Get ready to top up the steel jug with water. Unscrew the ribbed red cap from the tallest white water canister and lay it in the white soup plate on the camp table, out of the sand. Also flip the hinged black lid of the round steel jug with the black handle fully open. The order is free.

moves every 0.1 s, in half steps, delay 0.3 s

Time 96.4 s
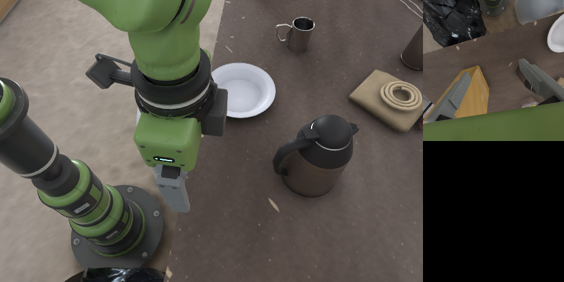C560 R490587289500600500515500599104

hold
R516502510502510496500
R545508525505524493500
R578514544508542488500
R605516561512556483500
R621516571515566480500
R630518574518568477500
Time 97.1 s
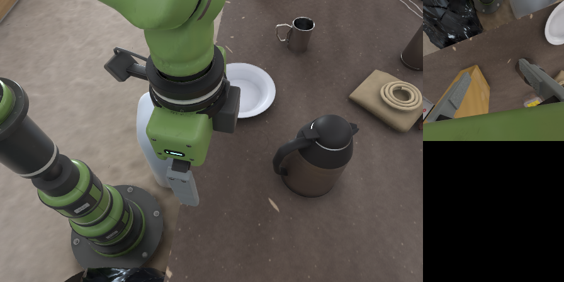C560 R498589294505600502530496595104

R632520575522570476500
R632520577525570474500
R629520577528568474500
R628520576531564472500
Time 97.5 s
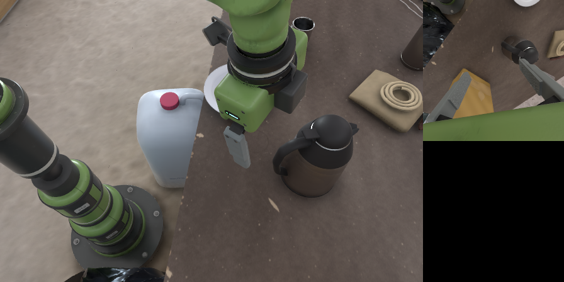C560 R523592308521597508568480571104

R604528559525550477500
R572542539516530484500
R538538518508514491500
R515520506
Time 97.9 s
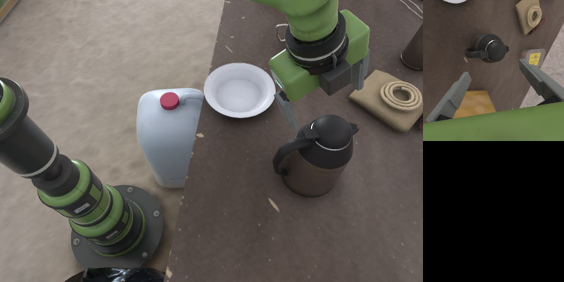C560 R547597322541590512585457531104

R503504500
hold
hold
R504518499
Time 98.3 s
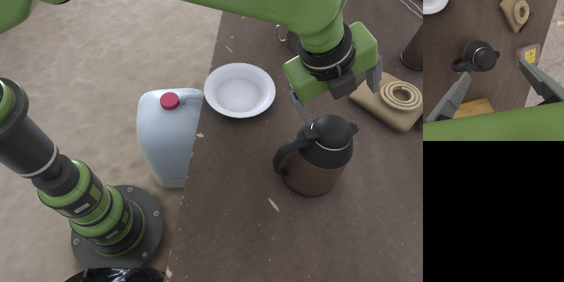C560 R552602325545588513585453524104

R508536501
R511550501500502500500
R510546499
R506540501
R503528500
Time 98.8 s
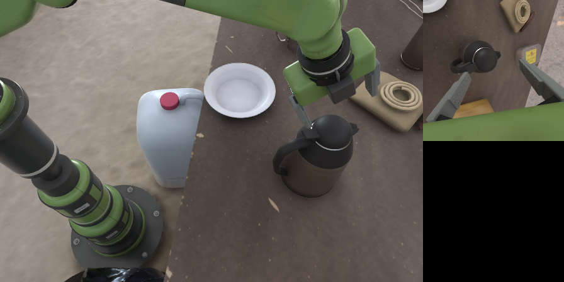C560 R553608325545588513585453524104

R497520500
R497524500
R496528498
R496520498
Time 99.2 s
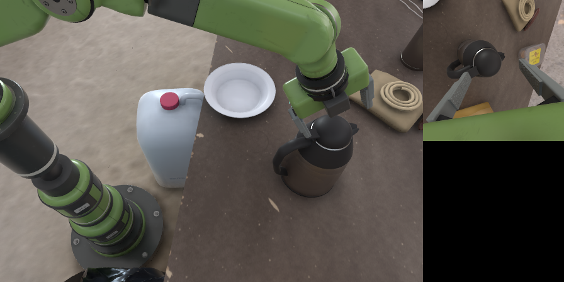C560 R554613325546588512585453523103

R496514498
R496512498
hold
hold
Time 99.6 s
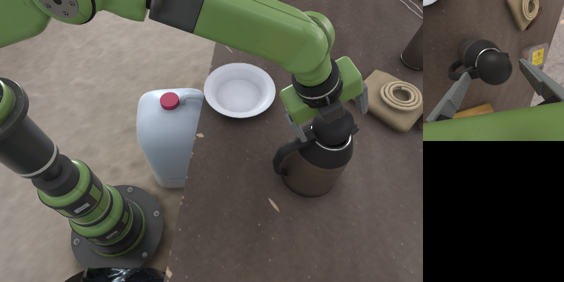C560 R553617325545588512585453523104

hold
R492498499
R482494497
R472488492
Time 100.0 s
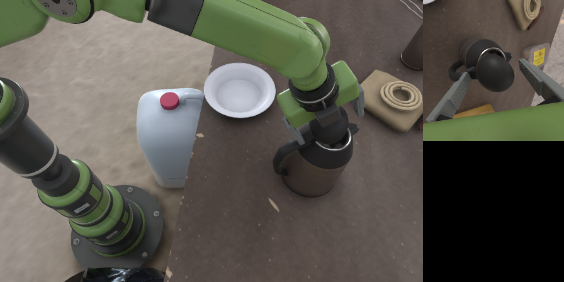C560 R552619324546588512585453523104

R464484488
R463484489
R468488493
R474498493
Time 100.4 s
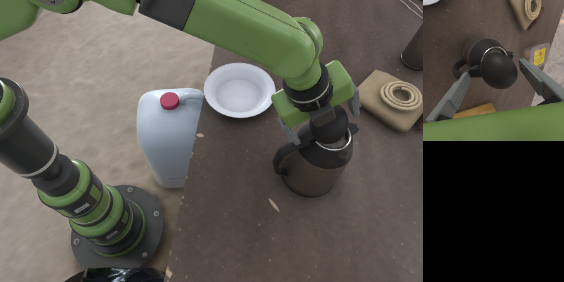C560 R548617323546588512585453523104

R478508495
R486510496
hold
hold
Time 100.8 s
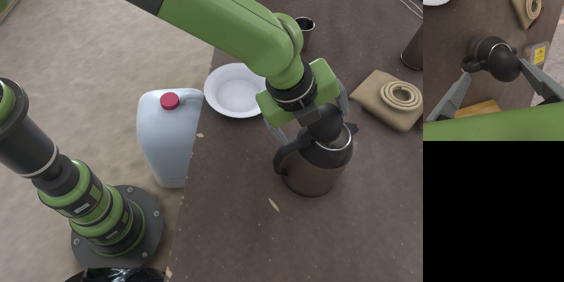C560 R542615322546588512584452523104

R497480500
R496456498
R486434496
R473436496500500503500
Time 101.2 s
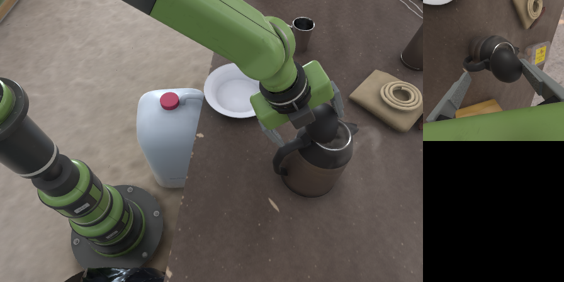C560 R541615322546588513584452524104

R457446507499496506500
R442466525497492513500
R432512556497484521500
R426552580496480529500
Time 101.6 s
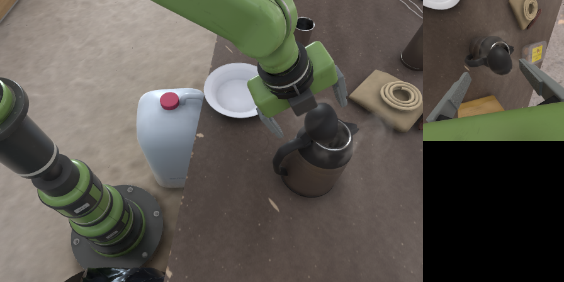C560 R537603321545588512585453524104

R423580595496476532500
R423582595496478529500
R425582594495476528500
R426578593493476526500
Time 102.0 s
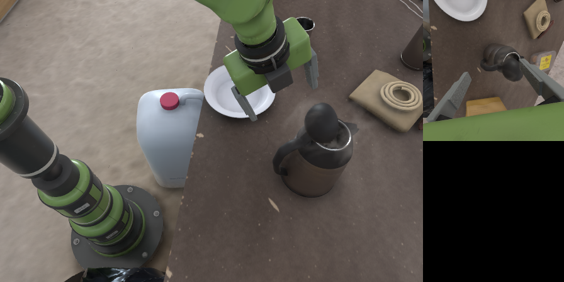C560 R524607333529595514588467534104

R426578593494472524500
R425576591494470521500
R424578590491464518500
R424578590489460515500
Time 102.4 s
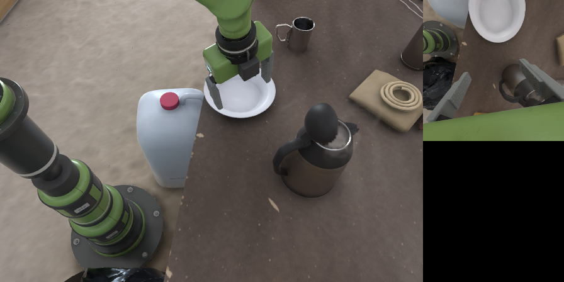C560 R509623352509599513585486550104

R425574585491460510500
R425574585492462509500
R425576585491468508500
R427580584492478506500
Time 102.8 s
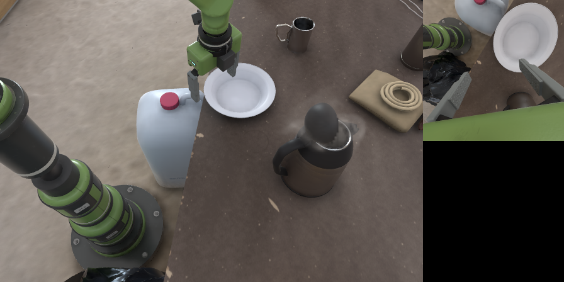C560 R493639370495600507571499571104

R429582583493494504500
R430582582493508501500
R431584583493522498500
R434588581495530494500
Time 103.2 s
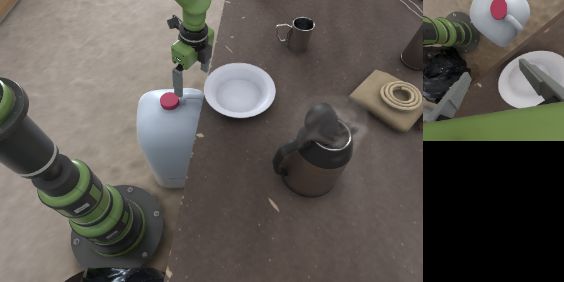C560 R478655387489599499555507583104

R437590581498532491500
R439592580501532489500
R443592576504526486500
R450592568507518486500
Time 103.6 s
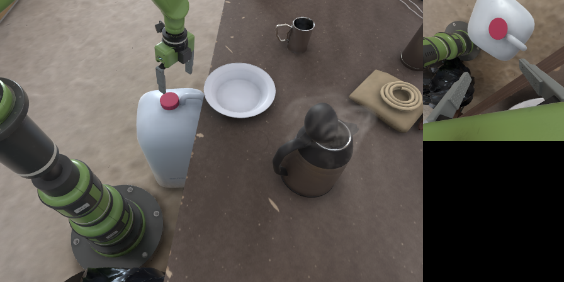C560 R465672403491599495568510573104

R467580548508510491500
R486566527
R498540510503502497500
hold
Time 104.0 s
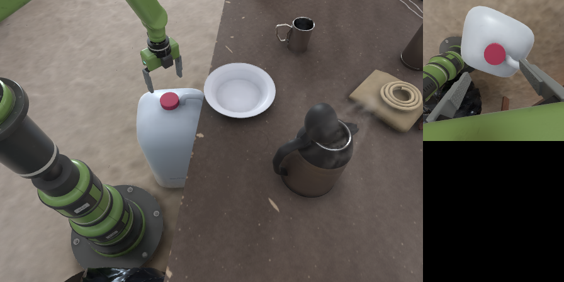C560 R453693419499600499579501561104

hold
R501498502
hold
R503510497500498500478
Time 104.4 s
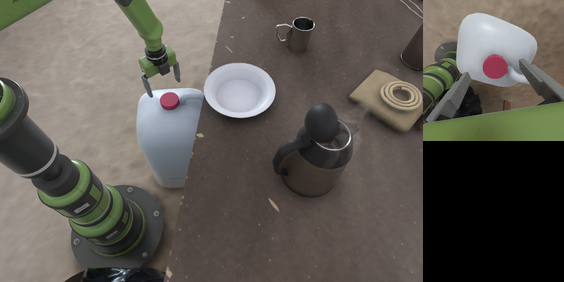C560 R452698420500600500580500560104

R508530491500496500500
R508546485500496500500
R510550484500496500500
R510546487500496500500
R508540491
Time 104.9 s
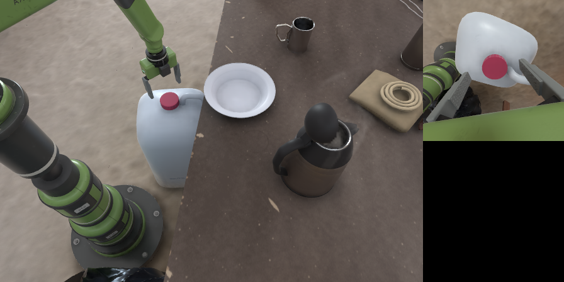C560 R453702419500600500579500562097

R503532495
R503528495
R503520497500500500468
hold
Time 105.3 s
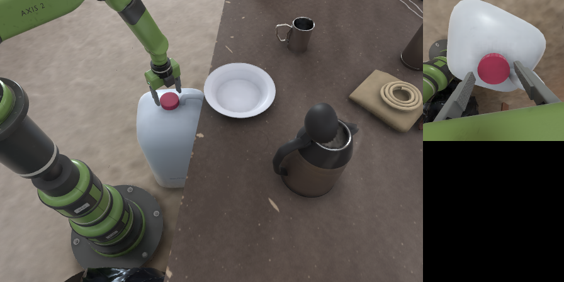C560 R455711417500600500577500563082

R500502500
hold
hold
hold
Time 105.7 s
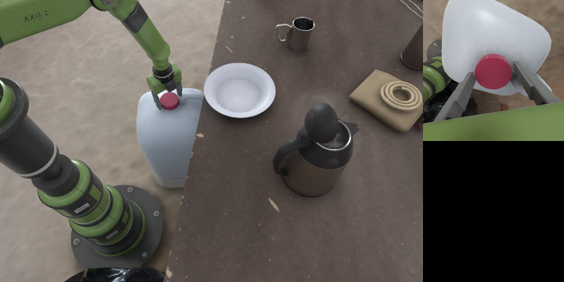C560 R455714416500600500577500563072

R500498500500476500500
R500498500500432500500
R500498500500392500500
R500498500500376500500
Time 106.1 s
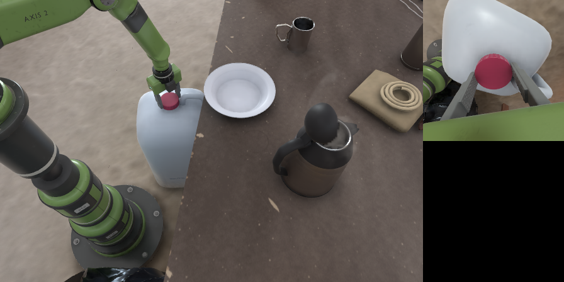C560 R455714416500600500577500564067

R500498500500376500500
R501498502500378500500
R501498502500380500500
R501498502500380500500
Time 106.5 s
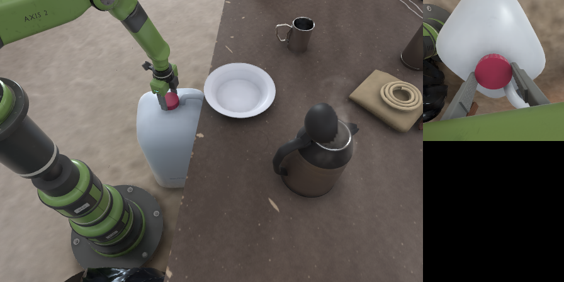C560 R455714416500600500518500598067

R501498502500388500500
R501498502500396500500
R501498502500424500513
R501498502500462500500
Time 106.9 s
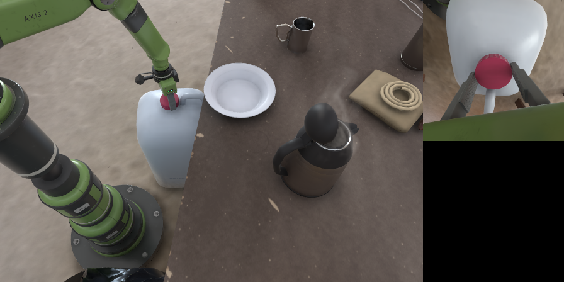C560 R455714416500600500440500580067

hold
hold
R499500498500526500500
R499500498500570500500
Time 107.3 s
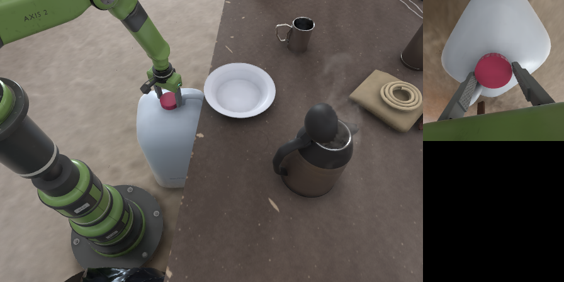C560 R455713416500600500411500546081

R500500500500606500500
R500502500500620500500
R500502500500620500500
R499500498500618500500
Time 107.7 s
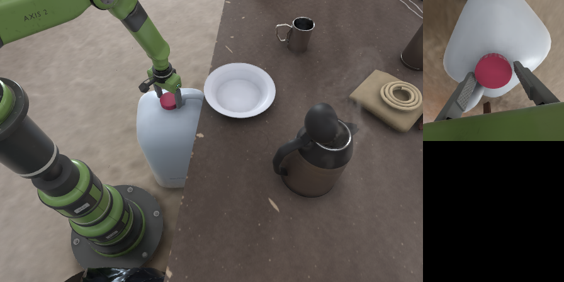C560 R455713416500600500429500571081

R500500500500620500500
R500500500500622500500
R500500500500612500500
R500500500500600500500
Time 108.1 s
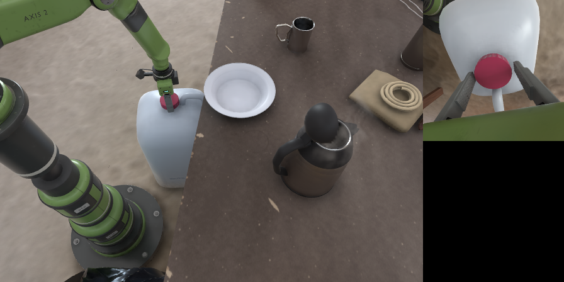C560 R455714416500600500505500600081

R500500500502574499469
R500500500502538499500
hold
hold
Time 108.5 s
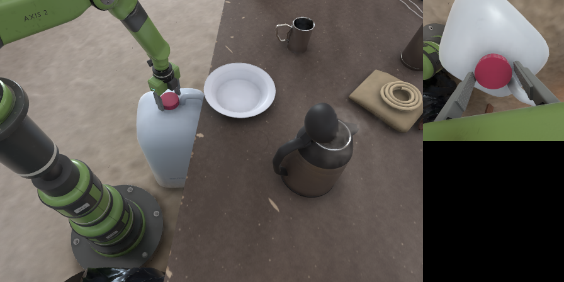C560 R455714416500600500571500570081

hold
hold
R500500500500474500500
R500498500500430500500
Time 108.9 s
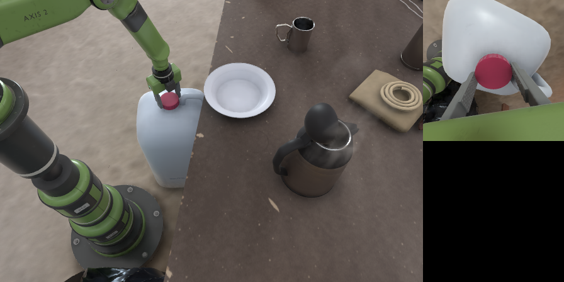C560 R455714416500600500578499563068

R500498500500396500500
R500498500500382500500
R500498500500380500500
R500498500500378500500
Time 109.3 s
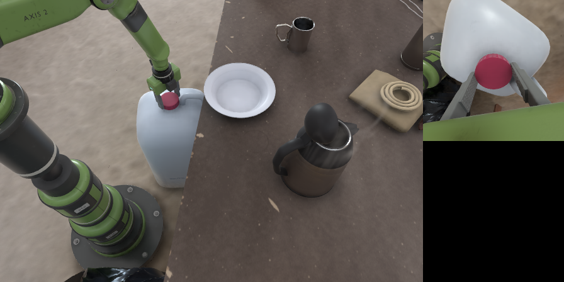C560 R455714416500600500555499583068

R500498500500378500500
R500498500500378500500
R500498500499388498500
R500498500499398498500
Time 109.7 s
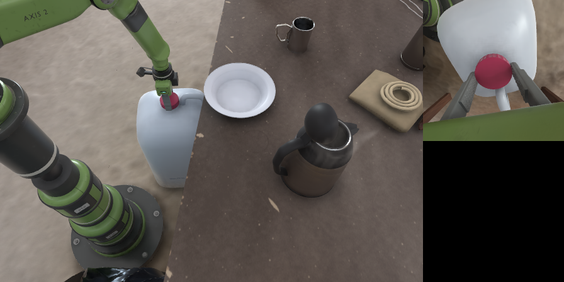C560 R455713416500600501476499597068

R501498502500426500500
R501498502500462500500
hold
hold
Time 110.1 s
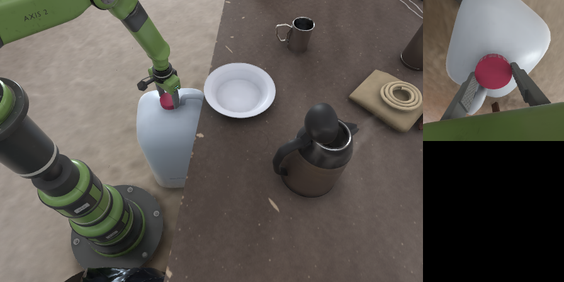C560 R455713416500600500417500555068

hold
R501498502500500500513
hold
hold
R499500498
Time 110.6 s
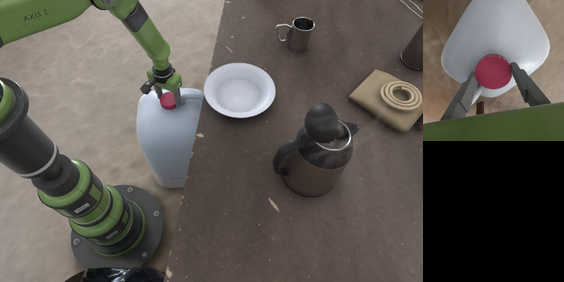C560 R455713416499600500412499547068

hold
hold
R499502498500524500500
R500502500500568500500
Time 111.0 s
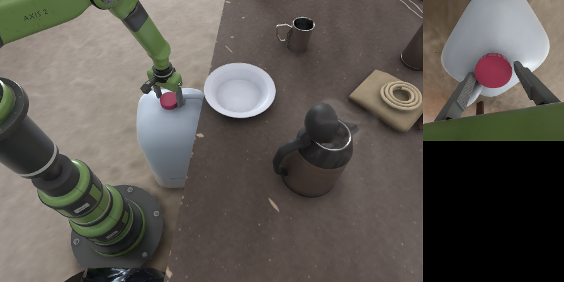C560 R455713416500600500412499547081

R500500500500604500500
R500500500500620500500
R500500500500622500500
R500500500500620500500
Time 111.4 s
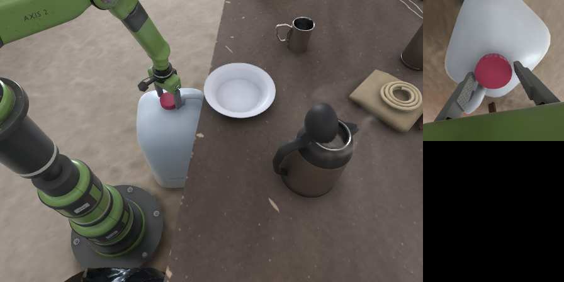C560 R455713416500600500437500577081

R500500500500620500500
R500500500500620500500
R500500500500614500500
R500500500500600500500
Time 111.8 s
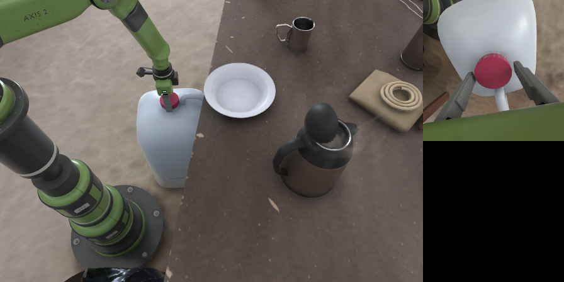C560 R455713416500600500515500599081

R500500500500572500469
R500500500500538500500
hold
hold
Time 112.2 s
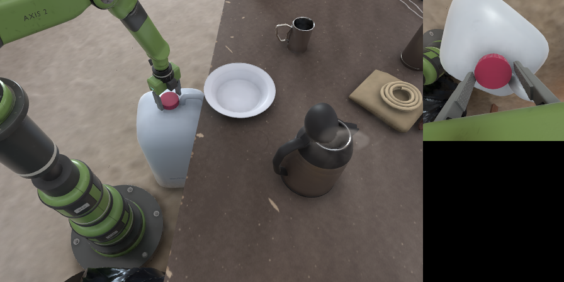C560 R455713416500600500574500567081

hold
hold
R500500500500474500500
R500498500500430500500
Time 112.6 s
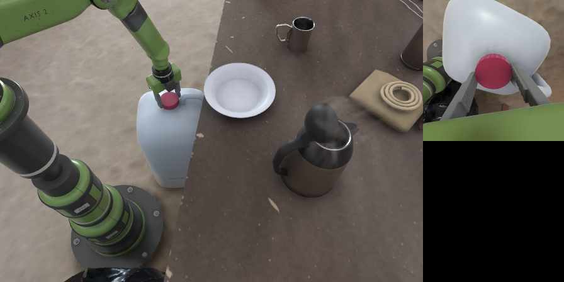C560 R455713416500600500578500563068

R500498500500396500500
R500498500500382500500
R500498500500380500500
R500498500500378500500
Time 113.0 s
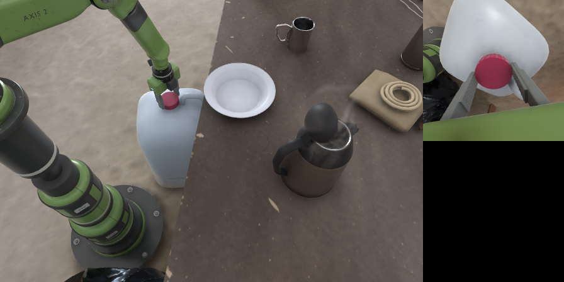C560 R455713416500600500546500589067

R500498500500380500500
R500498500500380500500
R500498500500386500500
R500498500500400500500
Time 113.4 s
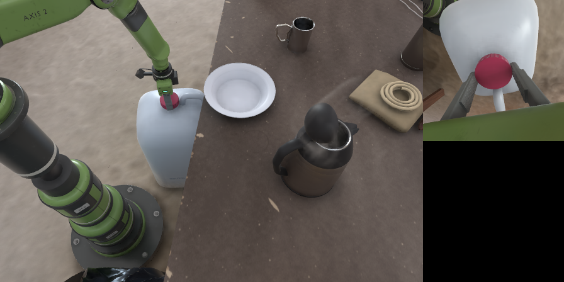C560 R455713416500600500466500594067

R500498500500426500513
R500498500500462500500
hold
hold
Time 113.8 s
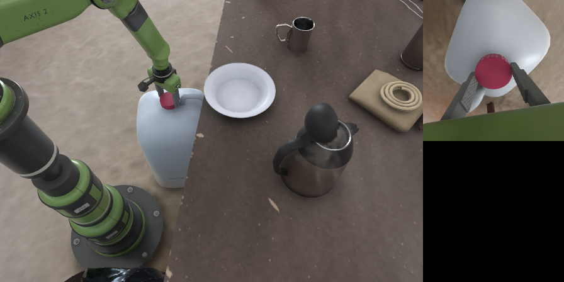C560 R455713416500600500414500551067

R500500500
hold
R500502500500524500500
R500502500500568500500
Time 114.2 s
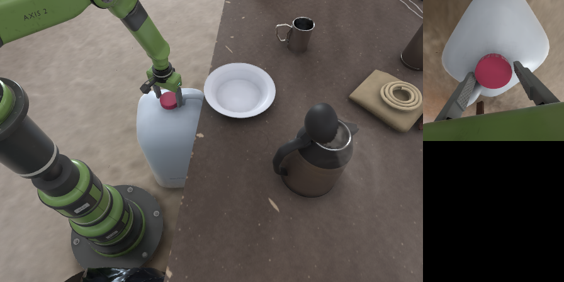C560 R455713416500600500412500547081

R500500500500604500500
R500500500500618500500
R500500500500622500500
R500500500500620500500
R500500500500620500500
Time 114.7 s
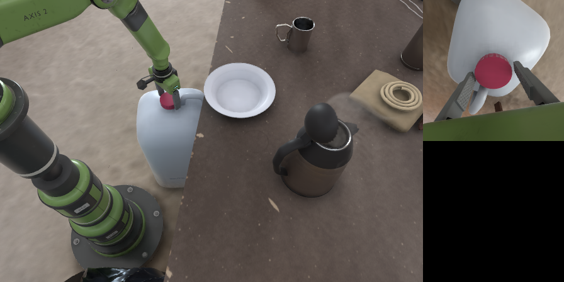C560 R455713416500600500445500584081

R500500500500620500500
R500500500500614500500
R500500500500600500500
R500500500500572500469
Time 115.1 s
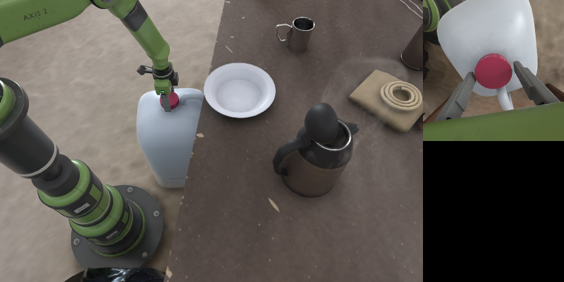C560 R455713416500600500525500597081

R500500500500538500500
hold
hold
hold
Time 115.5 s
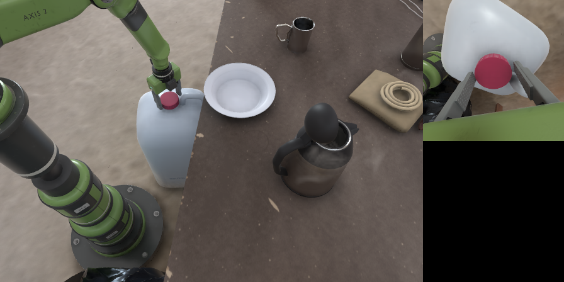C560 R455713416500600500576500564077

hold
R500500500500474500500
R500498500500430500500
R500498500500394500500
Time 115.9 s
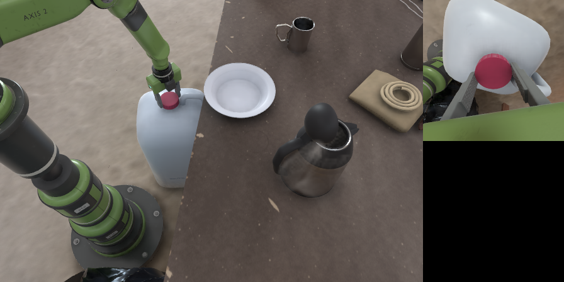C560 R455713416500600500578500563067

R500498500500380500500
R500498500500380500500
R500498500500380500500
R500498500500380500500
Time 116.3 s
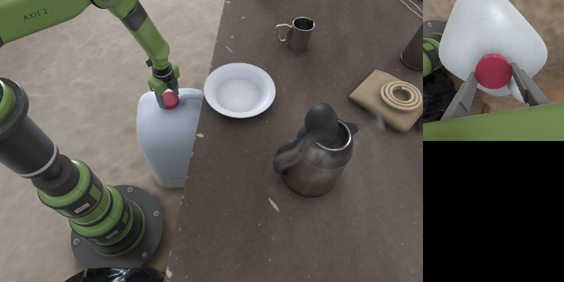C560 R455713416500600500537500593067

R500498500500378500500
R500498500500388500500
R500498500500400500500
R500498500500426500500
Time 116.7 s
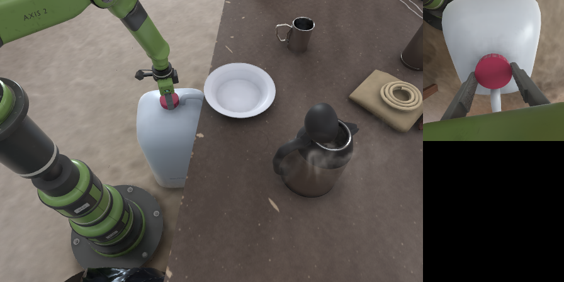C560 R455713416500600500456500590067

R500498500500462500500
hold
hold
hold
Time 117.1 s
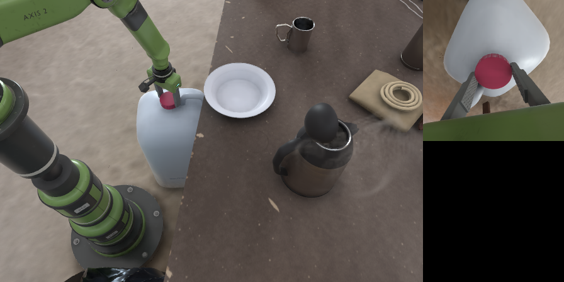C560 R455713416500600500413500549067

hold
R500498500500500500514
hold
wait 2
R500500500
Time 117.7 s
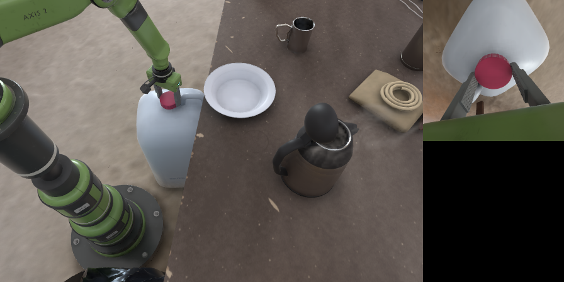C560 R455713416500600500412500547067

hold
R500502500500508500500
R500502500500546500500
R500500500500590500500
R500500500500614500500
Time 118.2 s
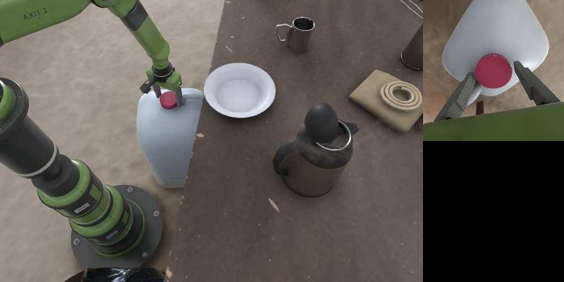C560 R455712416500600500412500547081

R500500500500620500500
R500500500500620500500
R500500500500622500500
R500500500500620500500
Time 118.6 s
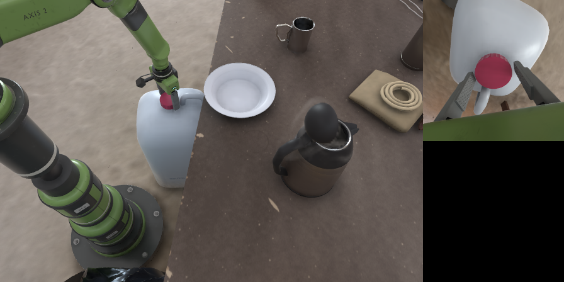C560 R455713416500600500454500589081

R500500500500618500500
R500500500500606500500
R500500500500590500469
R500500500500554500500
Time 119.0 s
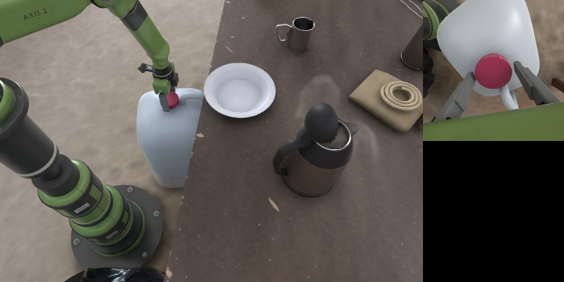C560 R455713416500600500535500594081

R500500500500522500500
hold
hold
hold
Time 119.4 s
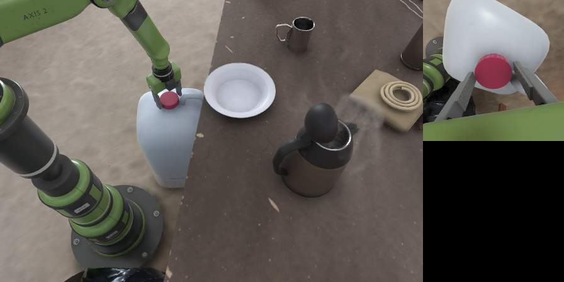C560 R455713416500600500577500564070

R500498500500492500500
R500496500500454500500
R500492500500410500500
R500492500500384500500
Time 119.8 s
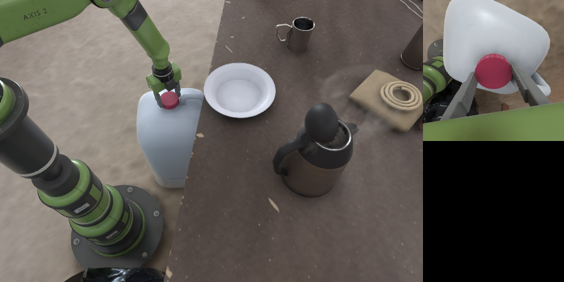C560 R455713416500600500578500563068

R500492500500380500500
R500492500500380500500
R500492500500380500500
R500492500500378500500
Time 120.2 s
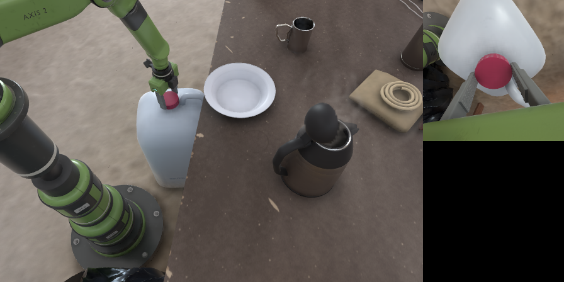C560 R455712416500600500528500596068

R500492500500380500500
R500492500500392500500
R500492500500410500500
R500494500500446500500
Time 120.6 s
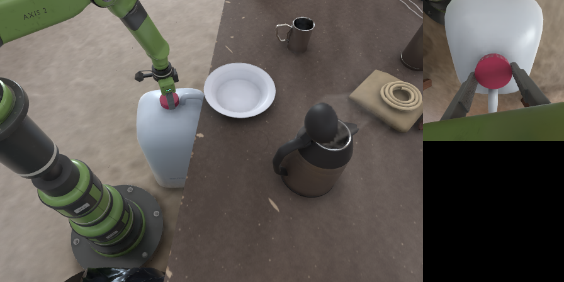C560 R455712416500600500447500585068

R499500498498478501500
hold
R500502500500500500500
hold
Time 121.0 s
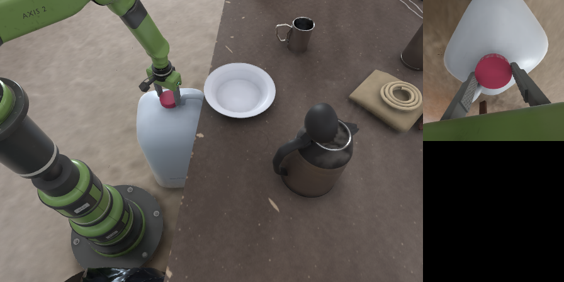C560 R455711416500600500412500547068

hold
R500478500
R500454500
R503436500498502501500
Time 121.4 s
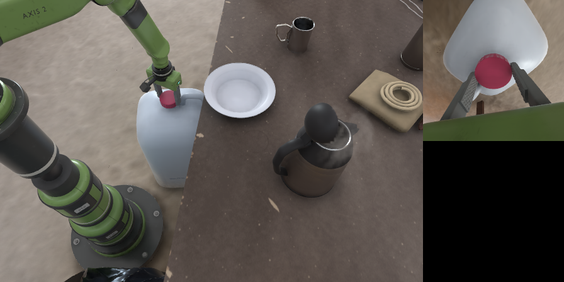C560 R455711416500600500412500547068

R506428495497508503500
R524410488494530508500
R543392480490554513500
R556382474488570517500
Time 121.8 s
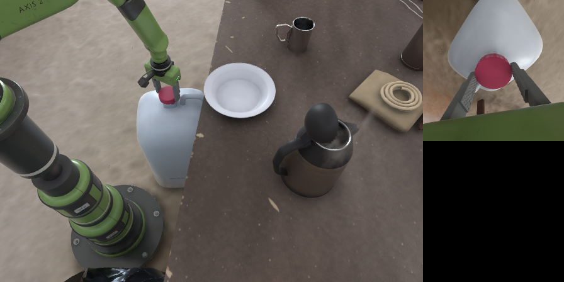C560 R456700416499600500413500549068

R564378470488576517500
R565380469489572515500
R574382467490566513500
R583394462495552509500
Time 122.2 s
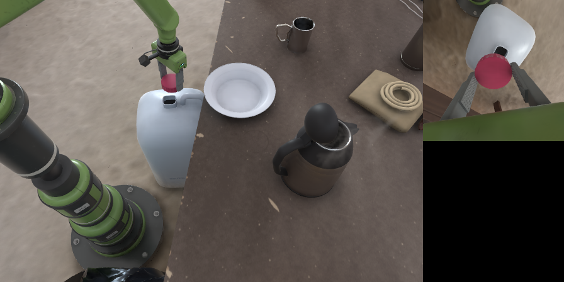C560 R464680412490599496436497577068

R596408456498538501500
R613434448502514490500
R626456439504494483500
R631476435505478478500
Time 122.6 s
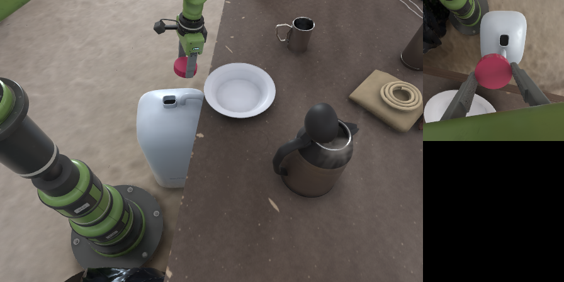C560 R480658405480598498474497596068

R625488438502474475500
R592514454501478479500
R556536474501486486500
R525534490
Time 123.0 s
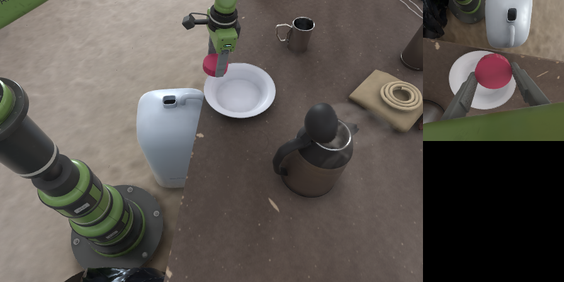C560 R504649393492600500469497595068

hold
hold
hold
hold
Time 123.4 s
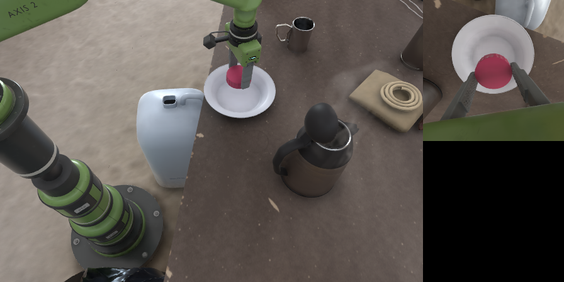C560 R515654388500600500461500592068

hold
R500518500
R501538502
R501552502
R501556502
R503554500
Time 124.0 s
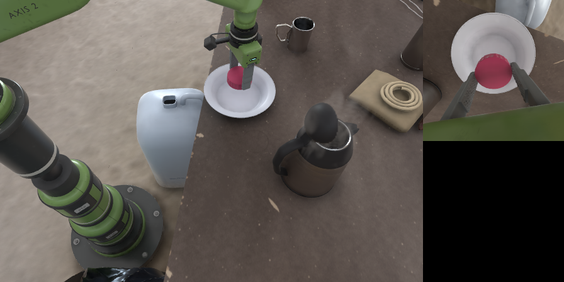C560 R515656388500600500461500592068

R503548500
R503534500
R500520500
R500510500
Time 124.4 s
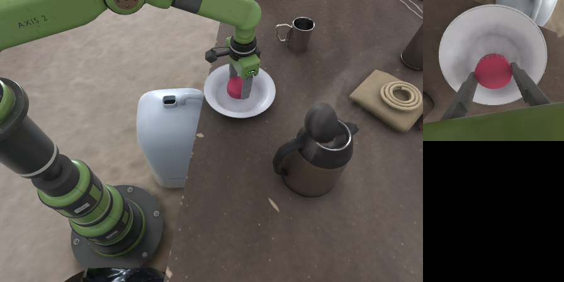C560 R515667388500600500461500592068

R500504500500500500513
hold
hold
hold
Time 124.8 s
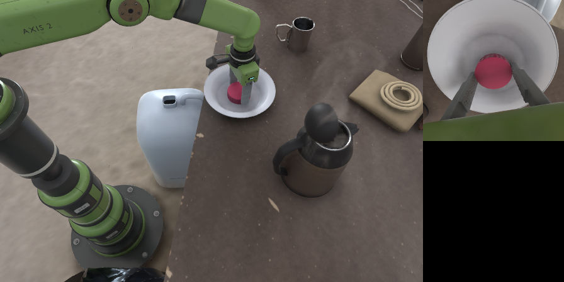C560 R515670388500600500461500592068

hold
hold
R500474500
R500446500500500500523
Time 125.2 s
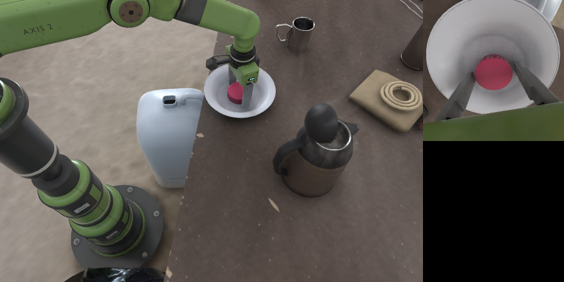C560 R515671388500600500461500592081

R501422502
R500412500
R500406500
R499408498
R499416498
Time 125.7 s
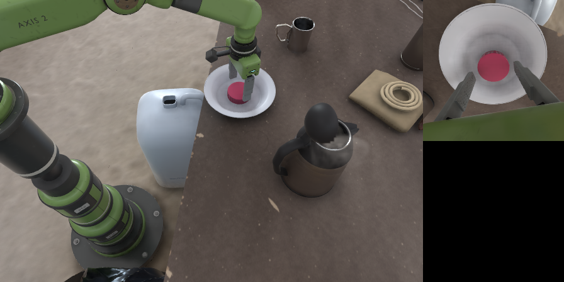C560 R515660388500600500461500592086

R500430500
R500460500
R500484500
hold
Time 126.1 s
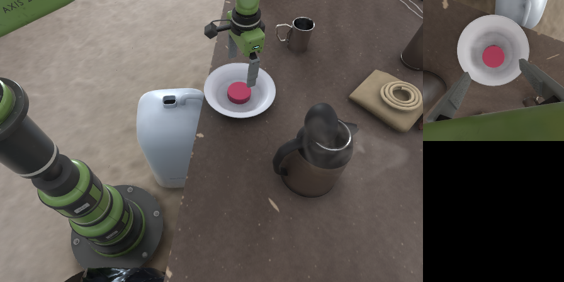C560 R515642388500600500461500592104

hold
hold
hold
hold
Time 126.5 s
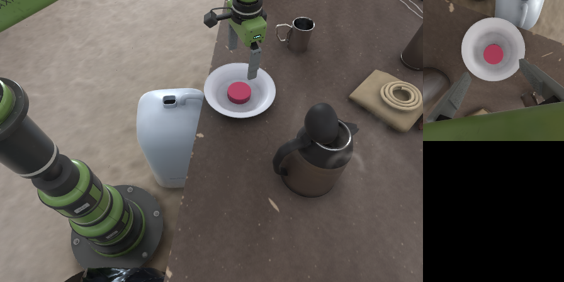C560 R515638388500600500461500592104

hold
hold
hold
hold
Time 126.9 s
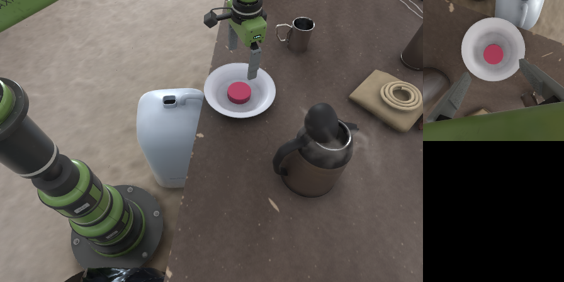C560 R515638388500600500461500592104

hold
hold
hold
hold
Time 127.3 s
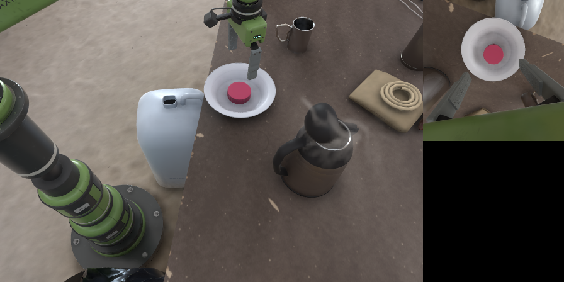C560 R515638388500600500461500592104

done
